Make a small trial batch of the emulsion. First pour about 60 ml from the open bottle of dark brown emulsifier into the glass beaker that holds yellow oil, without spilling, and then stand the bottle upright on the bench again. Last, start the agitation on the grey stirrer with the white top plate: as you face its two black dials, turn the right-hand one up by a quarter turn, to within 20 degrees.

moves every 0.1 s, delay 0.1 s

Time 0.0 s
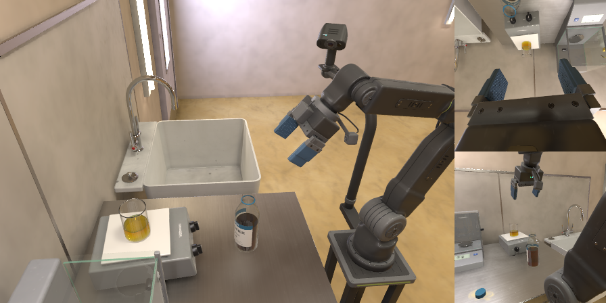C533 R534598400440580497516509402094

hold
R500503501500501499500
R500507504500502498500
R500514508497505495500
R501520511493510492500
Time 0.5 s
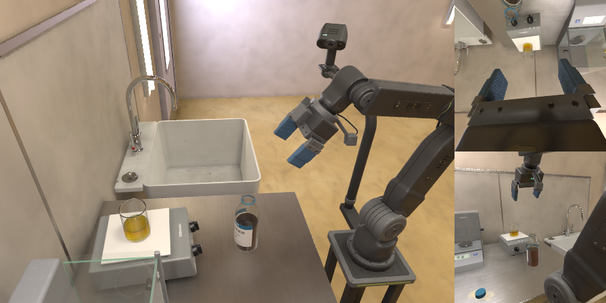C533 R535601401442582498513507401094

R502526514489515490500
R502529516484518488500
R502531517481521487500
R502532517479523486500
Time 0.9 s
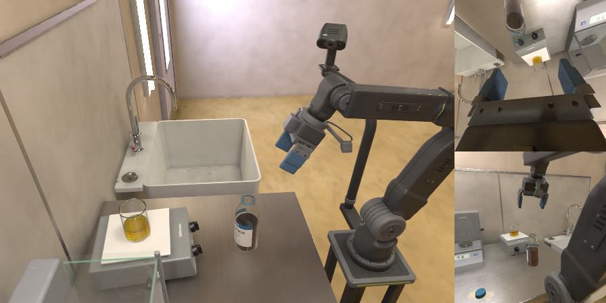C533 R535613408456589492487484402094

R503532517479524486500
R502532517479524487500
R502531517479524487500
R502531517478524488500
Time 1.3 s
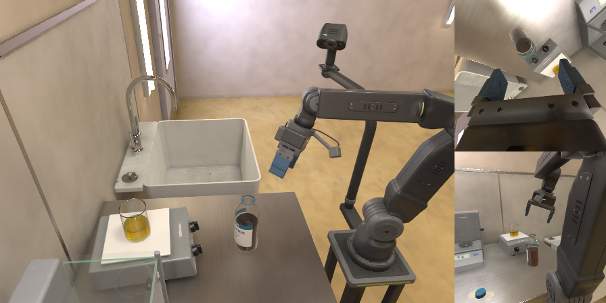C533 R536627415468592476449462423094

R501530516478524488500
R501529515478523489500
R500528514477523490500
R499527514477523490500
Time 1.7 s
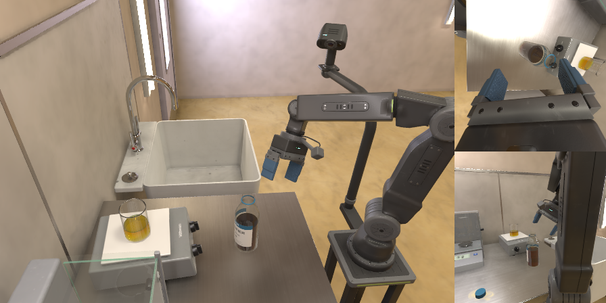C533 R537639422470585456421452461094

R499526514476523490500
R498525513476523491500
R497524511475522492500
R497523510475522493500
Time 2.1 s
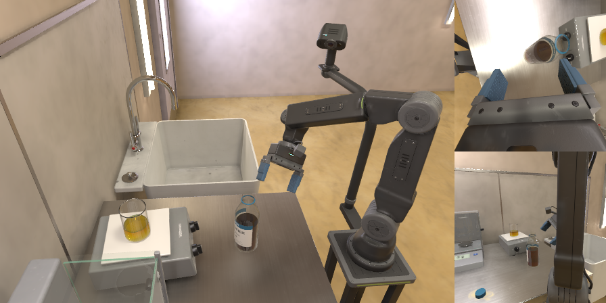C533 R536650427462569438410458508094

R496521509475522494500
R495519508474522494500
R495518507474521494500
R494516506475520495500
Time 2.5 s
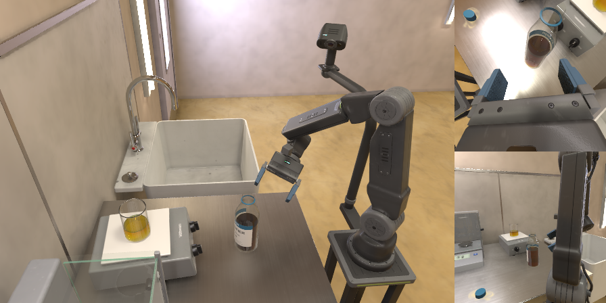C533 R534659431446547431416477550094

R494515503478517496500
R493514501481513496500
R493512498487506497500
R493508495494500498500
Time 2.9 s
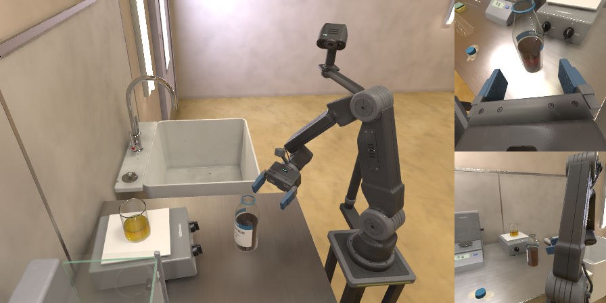C533 R531665431435531431427498568094

R495505495
hold
hold
R499500499500499500500
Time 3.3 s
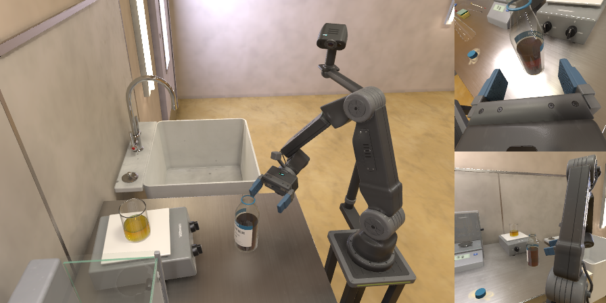C533 R530666430436531430426500567094

R496502495
R491505490
R483509481
R477512474
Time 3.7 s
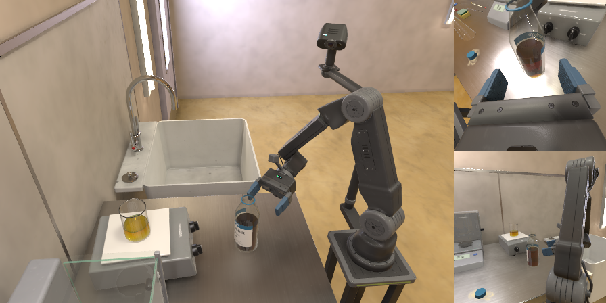C533 R526668425437531429425500567094

R476512472
R478511474
R482508480
R487506486500500500468
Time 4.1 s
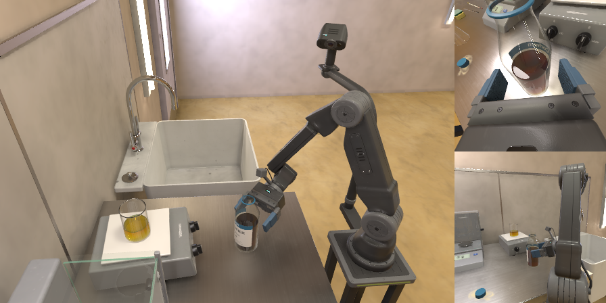C533 R516672415437531429425500566094

R492504491
R495502495
R498501498
hold
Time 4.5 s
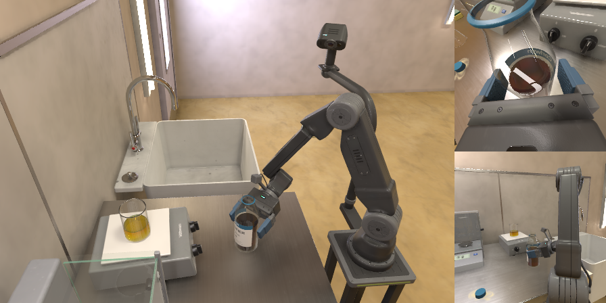C533 R514674412437531429425500566083

hold
R500500500500500500483
hold
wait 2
R499496500
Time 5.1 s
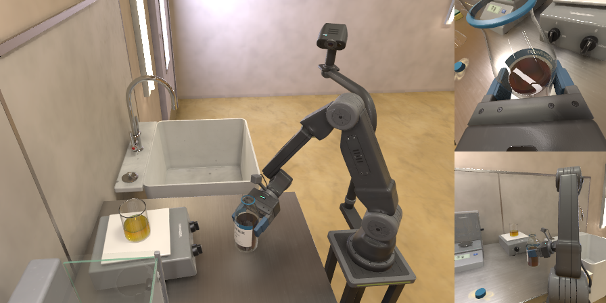C533 R514674412437531429425500566071

R498490499500501499500
R495482497499501497500
R492478494497501494500
R487477492494501490500
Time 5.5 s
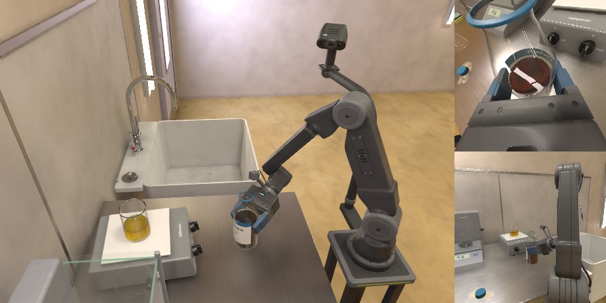C533 R512668411438533429426505567071

R484480490492501487500
R479483487492502485500
R476484484492502484500
R472485482491502484500
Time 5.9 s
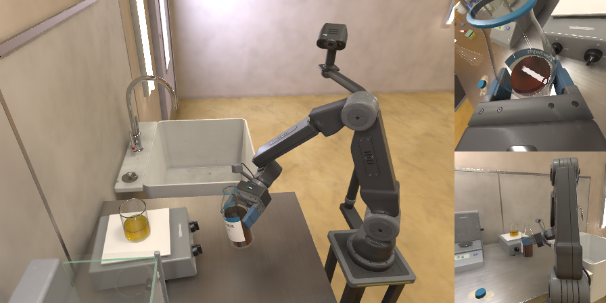C533 R503660405444538426431528567071

R470486481491502484500
R468486480492502484500
R467487480492502484500
R467487479491503483500
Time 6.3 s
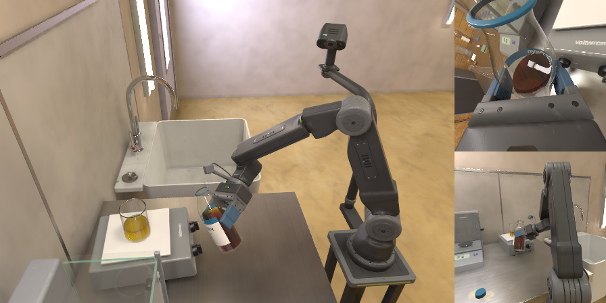C533 R489655397451541423443552564071

R467487479491503483500
R468486480492502484500
R470486481492502485500
R474486483493502487500
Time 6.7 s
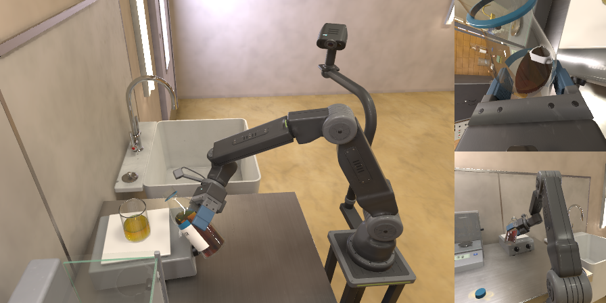C533 R476650388459542419459571558071

R478487486494502490500
R484490491496501494500
R490493494498500497500
hold
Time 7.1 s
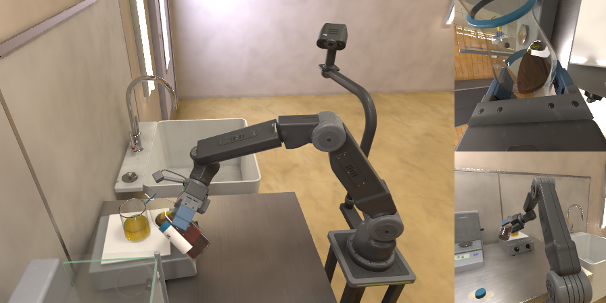C533 R468646383462542417468578554071

R499498499
R500499500
hold
hold
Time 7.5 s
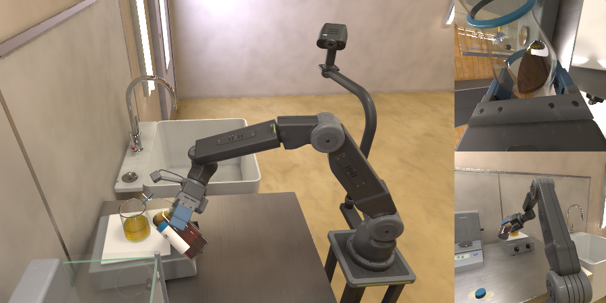C533 R468646383462542417468578554071

R501499501499500498500
R501498500498500497500
R499498501497500496500
R497498502496500494500
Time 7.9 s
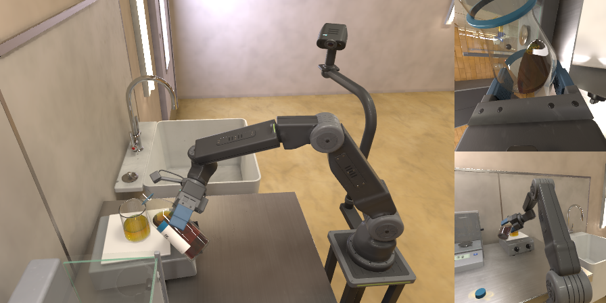C533 R468645383464541416470580552071

R495499504495500491500
R492499505494500490500
R490499506494500489500
R491498505493501489500
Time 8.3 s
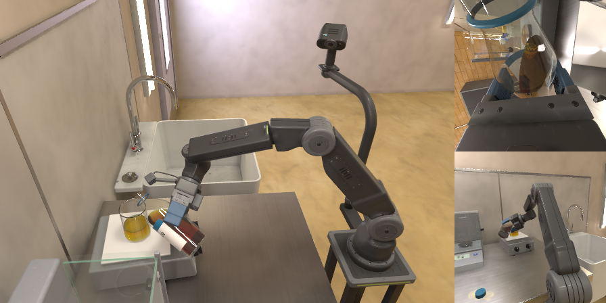C533 R465645385470539413482587546071

R495497502493501489500
R499495500493500489500
R501493500494500489500
R501492500494500489500
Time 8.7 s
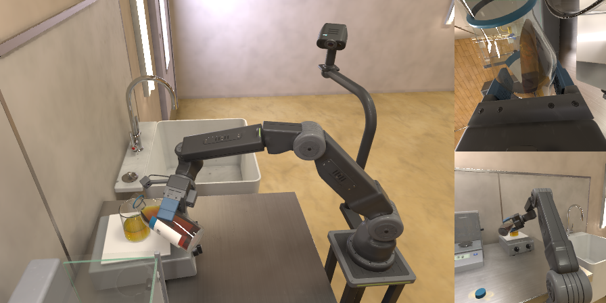C533 R464644385475535410497593537071

R501492500494500491500
R500492500495500493500
R500493500497500495500
R500495500498500497500
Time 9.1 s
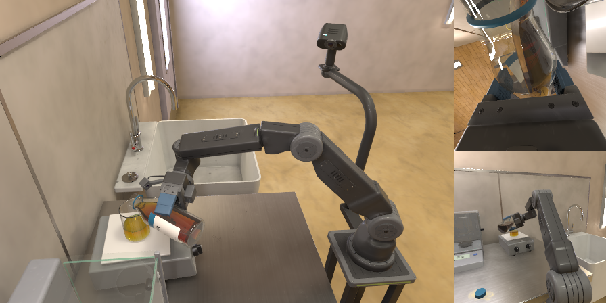C533 R464641385479532408508595531071

hold
hold
hold
hold
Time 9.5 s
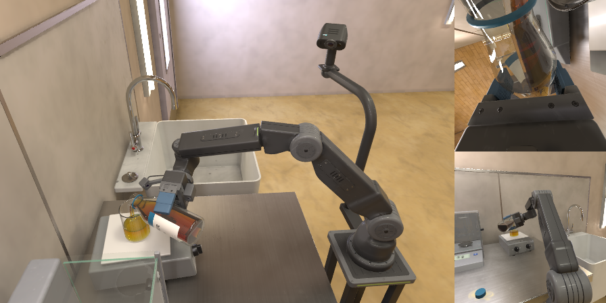C533 R464640385479531407509595530071

hold
hold
hold
hold
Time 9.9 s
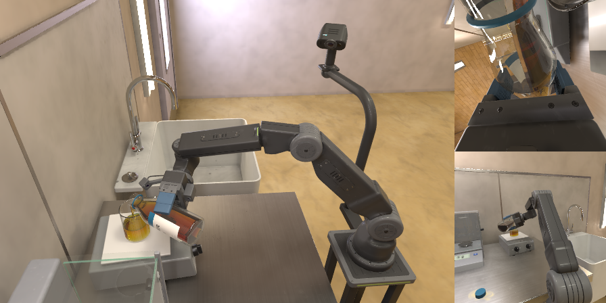C533 R464640385479531407509595530071

hold
hold
hold
hold
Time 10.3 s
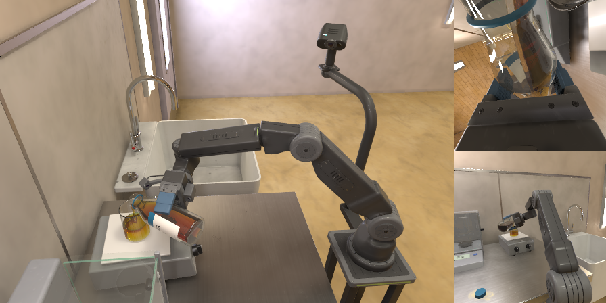C533 R464640385479531407509595530071

hold
hold
hold
hold
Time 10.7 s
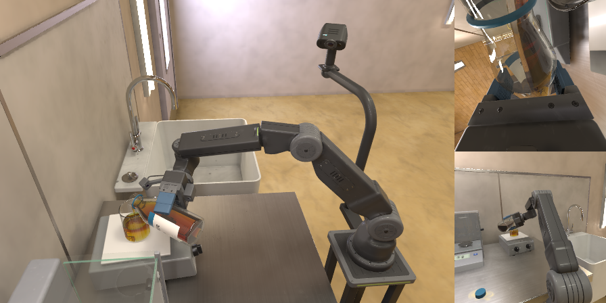C533 R464640385479531407509595530071

hold
hold
hold
hold
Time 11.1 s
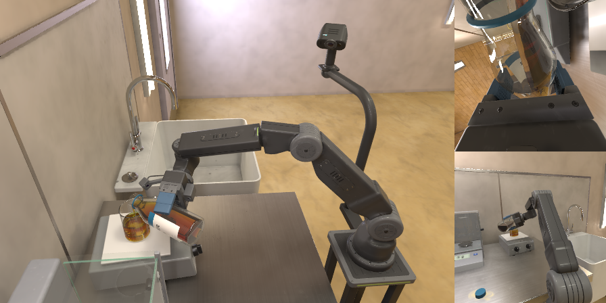C533 R464640385479531407509595530071

hold
hold
hold
R500501501501500501500
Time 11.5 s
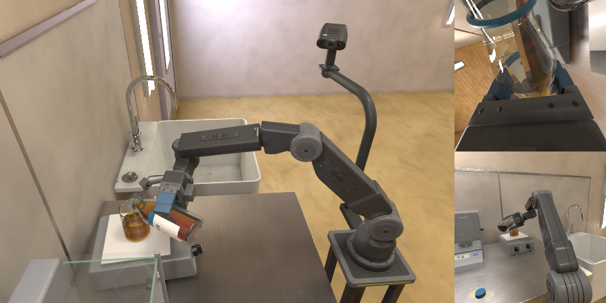C533 R464640385479531407509595530071

R500504501502500504500
R500507500505500508500
R500509500507500512500
R499508501508500515500
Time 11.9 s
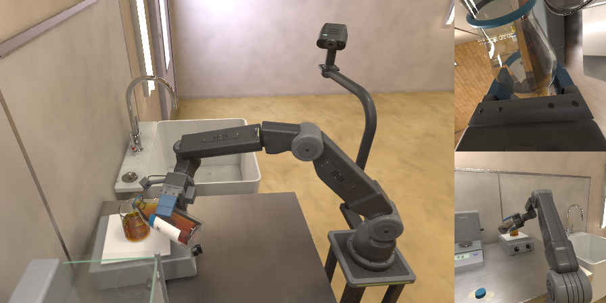C533 R464643385475535410498593537071

R498507502509500516500
R496506502509500516500
R496505502509500516500
R498502500510501516500
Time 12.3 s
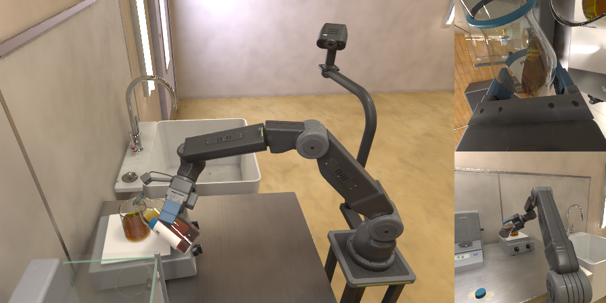C533 R462647386466540415476584549071

R501499497510502515500
R506497492510502515500
R511497489510502515500
R516498486510502516500
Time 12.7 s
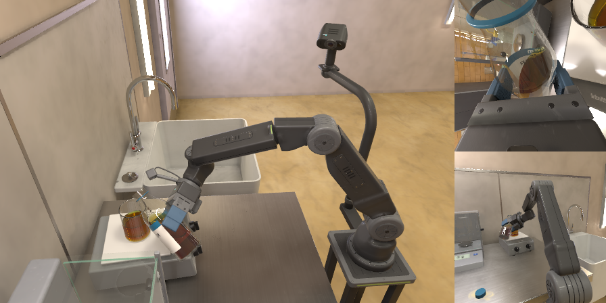C533 R464646383453544423460567563071

R520500485510502515500
R523502485510502515500
R526505486510502515500
R527510487510501516500
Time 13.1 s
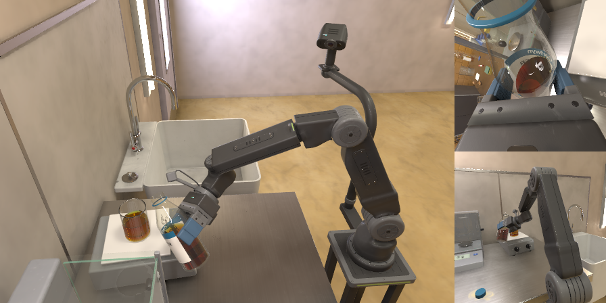C533 R474648377440543432449546573071

R527514489511501516500
R526518491511502515500
R525520492510501515500
R522523495509501515500
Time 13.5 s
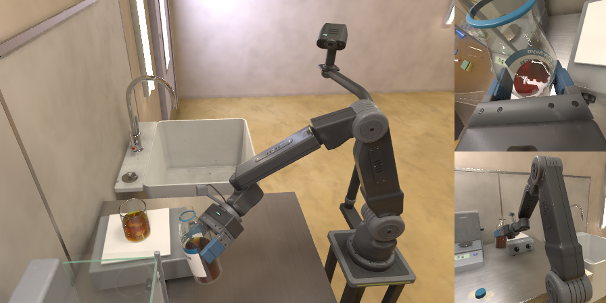C533 R485655372429538440443521580071

R519524498509501515500
R516528501508501512500
R513530502506501508500
R509527502
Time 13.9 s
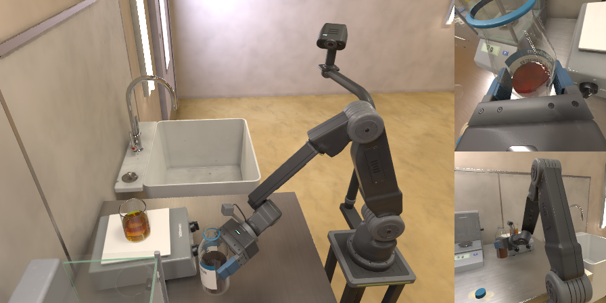C533 R492667372422532446443502582071

R504520501
R501511501500500501500
R501506500500500501523
R500502500
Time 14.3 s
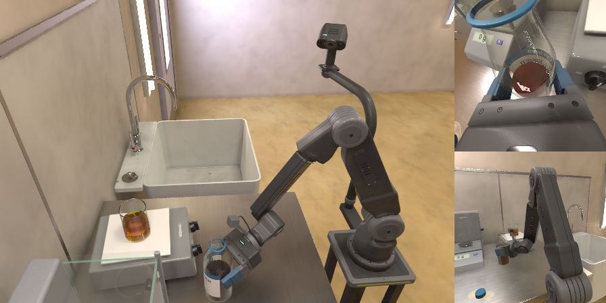C533 R493673373422531446443500582071

R500501500
hold
hold
hold
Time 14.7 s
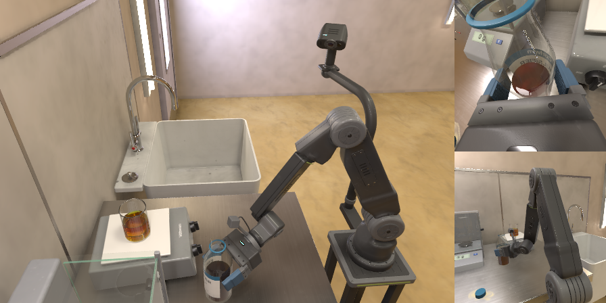C533 R493674373422531446443500582089

hold
hold
hold
hold
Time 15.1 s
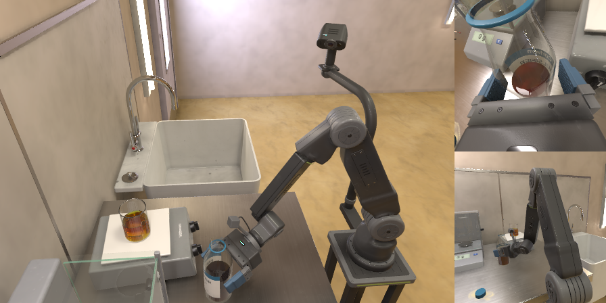C533 R493674373422531446443500582094

hold
hold
hold
R501500501
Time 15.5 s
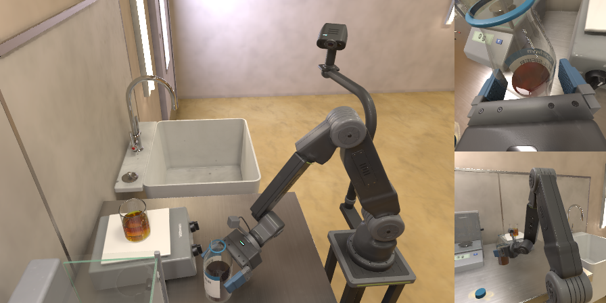C533 R493674373422531446443500582094

R505498503
R511495507
R520491514500500499500
R526488519499499498500
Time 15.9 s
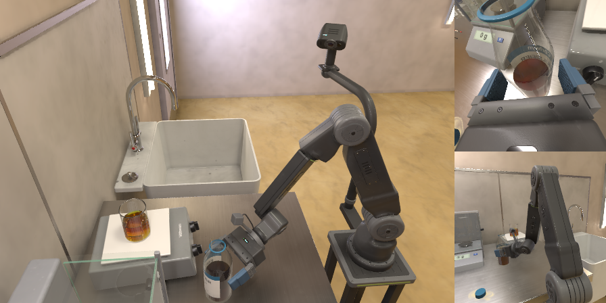C533 R498672376422531446443501582094

R522488517498495493500
R515489512497491488500
R509490510499490485500
R506491511502490484500
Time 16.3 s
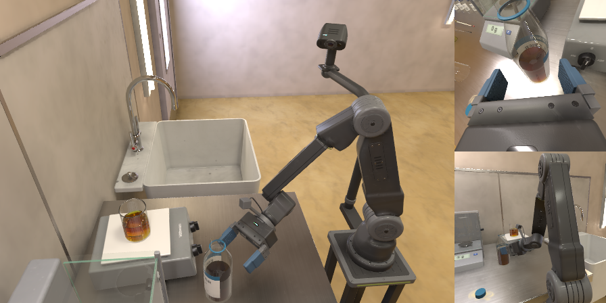C533 R505667382433540437436512576094

R503492512506492484500
R501493513509494484500
R499493513511496485500
R497494514512497486500
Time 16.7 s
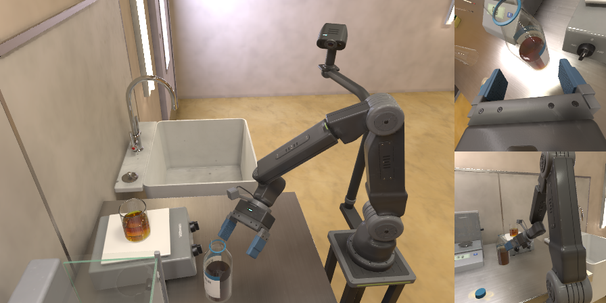C533 R506664387451561437432519571094

R495494515513499487500
R494495516515501487494
R493497516516503489500
R491498516516505491488
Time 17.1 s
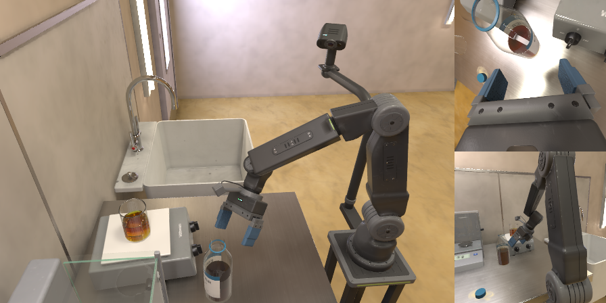C533 R504662394464580452436516575094

R489499516516506492500
R488499517517507494485
R488501517517508495500
R488502516517509497494
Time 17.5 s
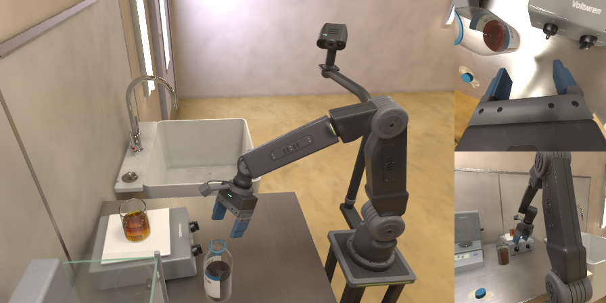C533 R499661401470592477445503583076

R486504517517509499500
R486505517516509500494
R485507517516510501500
R485509517516510503493
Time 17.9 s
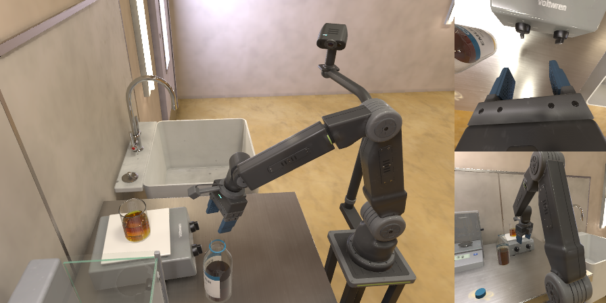C533 R493663408469595504457482588064

R484511517515510506500
R484514517514510508500
R484519516512509508500
R485521515509508508500
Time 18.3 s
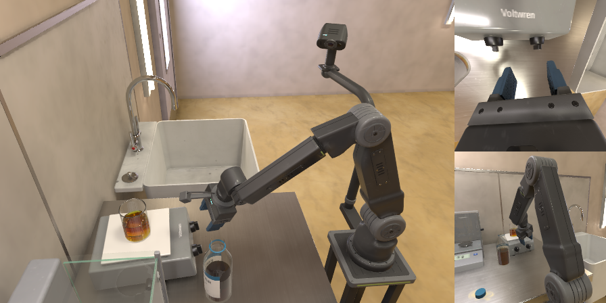C533 R486669415463589528472461588056

R489519511505505506500
R493515507502503503500
R497508504
hold
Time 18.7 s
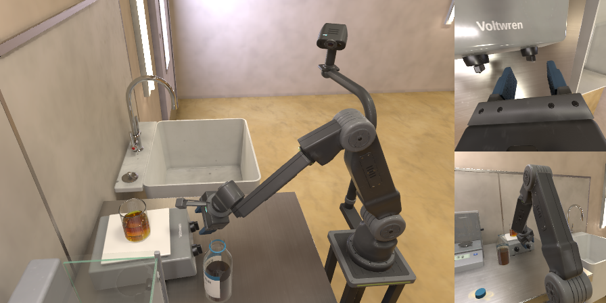C533 R483676419460585534479455587056

hold
R500500500
R499501500
R498504502
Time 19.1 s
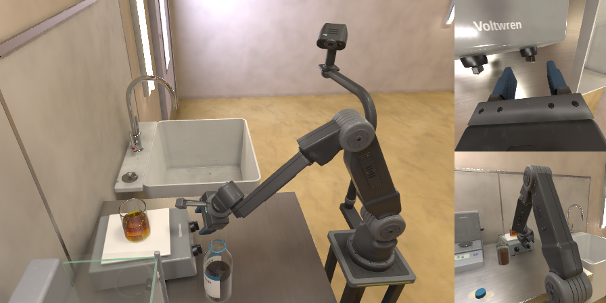C533 R483676419460585534479455587056

R496509504500500500496
R493514506
R491518507500500500495
R492517506
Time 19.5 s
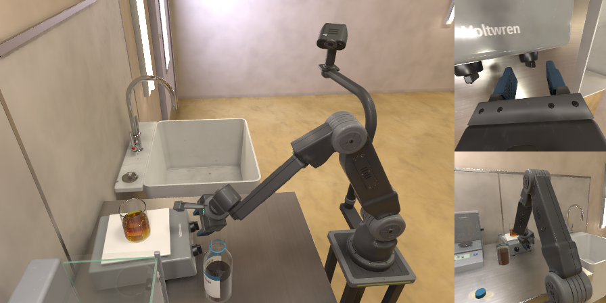C533 R480681421460585534479455587051

R494513505500500500493
R496508504
R497505502
hold
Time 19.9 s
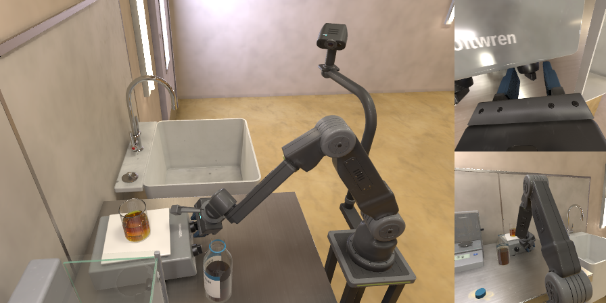C533 R478686423460585534479455587044

R500501500
hold
R500500500500500500474
hold
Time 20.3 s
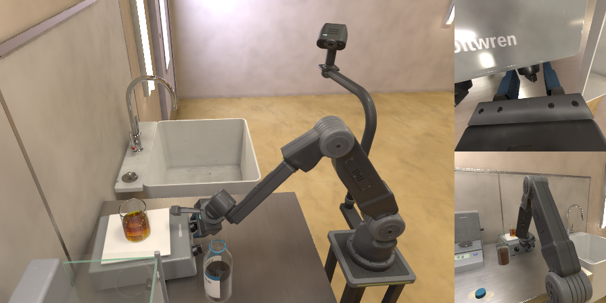C533 R478686423460585534479455587044

hold
hold
hold
hold
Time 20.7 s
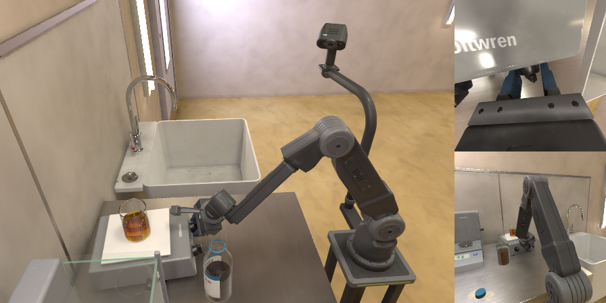C533 R478686423460585534479455587033

hold
hold
hold
hold
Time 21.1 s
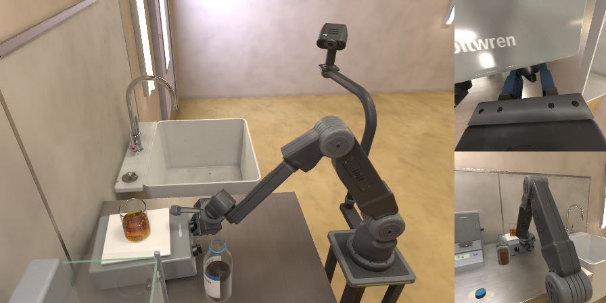C533 R478686423460585534479455587032

R501500499498500499500
R501501499494501499500
R501501499490501498500
R501501499486502497500
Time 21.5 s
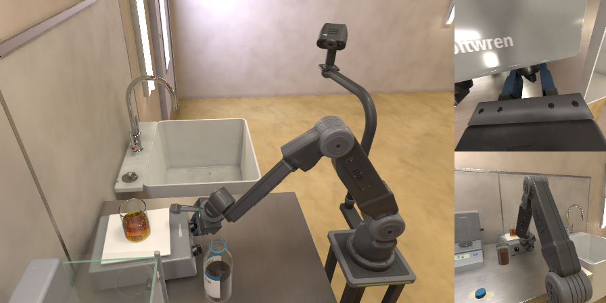C533 R478686423461588527480463591032

R501501498484502497500
R501501498483503497500
R501501498483503496500
R501501498483503496500
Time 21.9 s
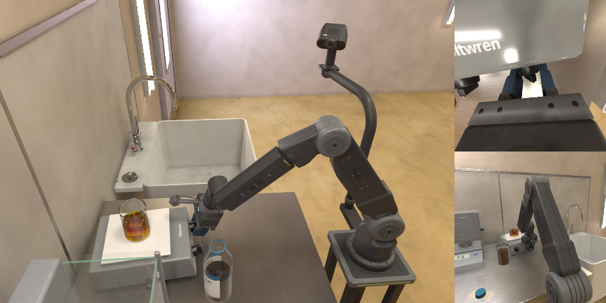C533 R478686422466594506482488598033

R501501498483502497500
R501501498482503497500
R501500498482503497500
R501500498482502497500
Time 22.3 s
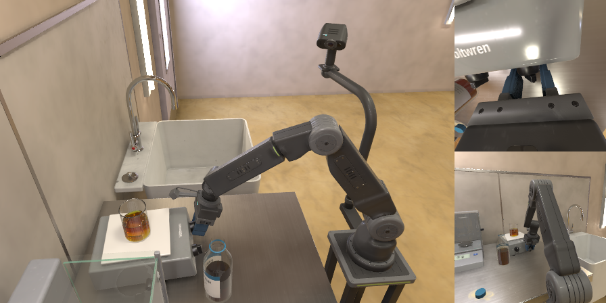C533 R478686420469593482486515598033

R501500498483502496500
R501500498483502496500
R501500498482503497500
R501500498482503497500
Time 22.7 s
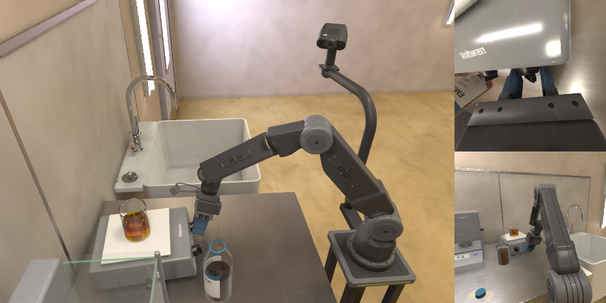C533 R478686419472587459491540591033

R501500498483503497500
R501499498483502496500
R501499499482502496500
R501499499482502497500
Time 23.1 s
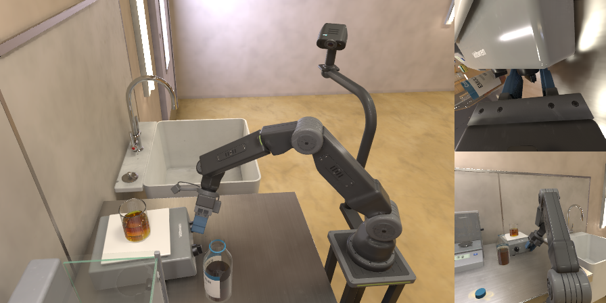C533 R478685419474574438497563578033

R501499499483503497500
R501499499483503497500
R501499499483503497500
R501499499484502497500
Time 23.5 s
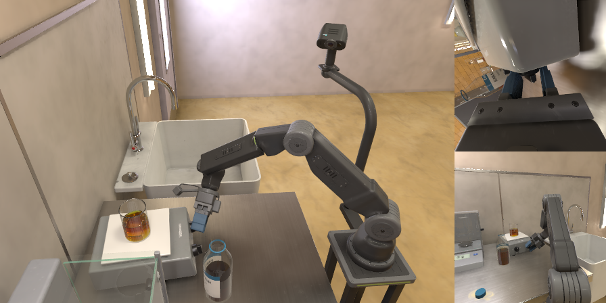C533 R478684418474557422503581559033

R501499500487501498500
R501500500492501498500
R501500501496500499500
hold
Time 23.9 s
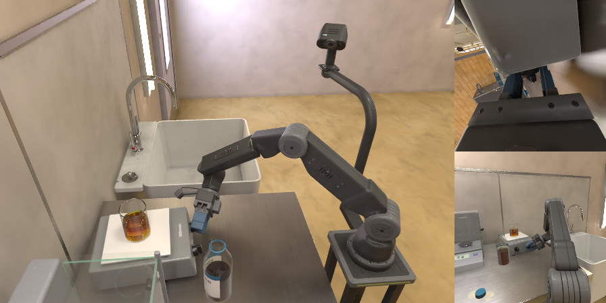C533 R478684418474546415506588547033

R501501501500500500500
hold
R501501501501500500519
hold
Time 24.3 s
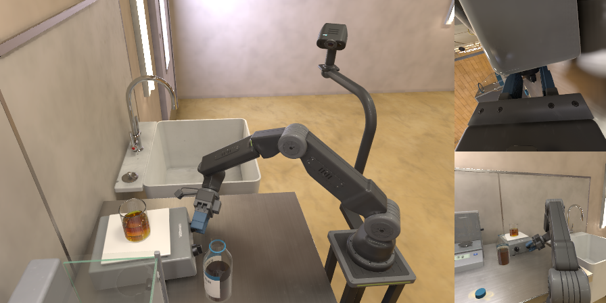C533 R478684418474546415506588546033

hold
hold
hold
hold
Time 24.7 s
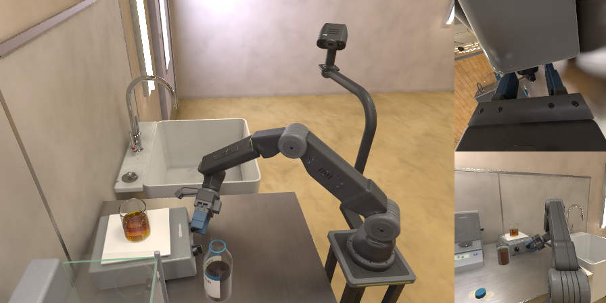C533 R479684418474547416506588547052

hold
R503497503
R506493507500500500506
R511485512
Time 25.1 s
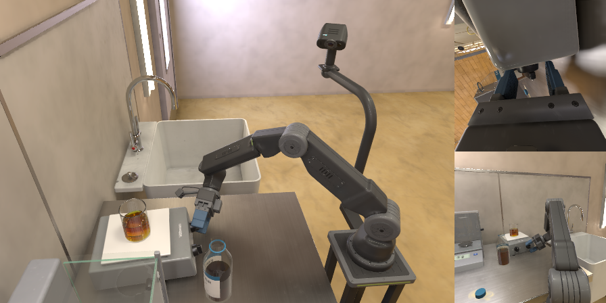C533 R480683419474547416506588547052

R515476514500500500532
R516467514
R515461512500500500539
R512461509
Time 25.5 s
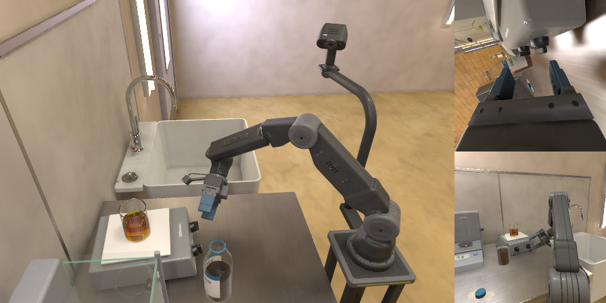C533 R486670425473547416506588547073

R509464505
R507474503
R504484501
R502493500
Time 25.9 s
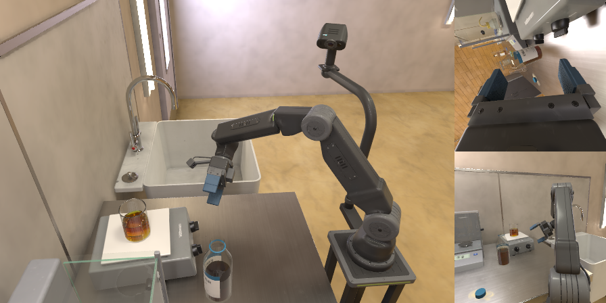C533 R489658426473547416506588547094

R500498500
hold
hold
hold
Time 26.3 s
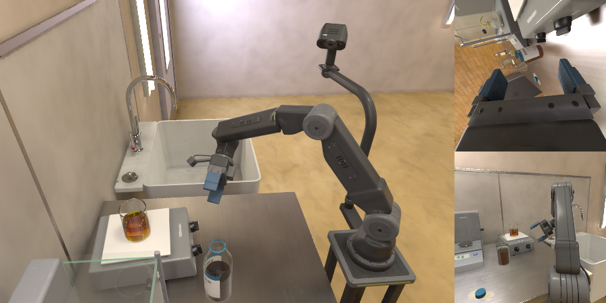C533 R490658426474547416506588547094

hold
hold
hold
hold
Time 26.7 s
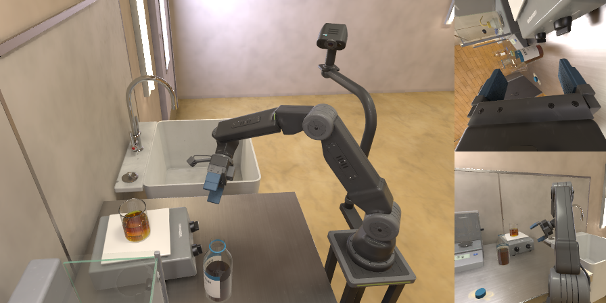C533 R490658426473547416506588547094

hold
hold
hold
hold
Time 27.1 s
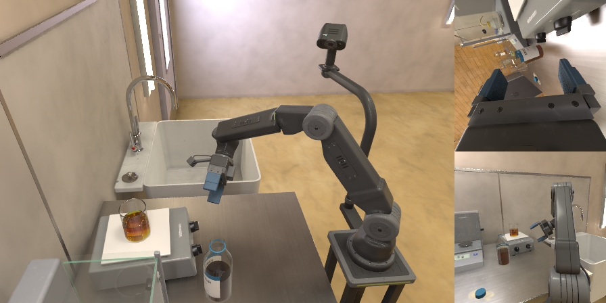C533 R489658426473547416506588547094

hold
hold
hold
hold
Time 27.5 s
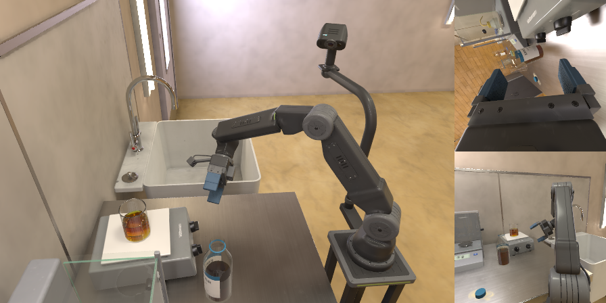C533 R490658426473547416506588547094

done
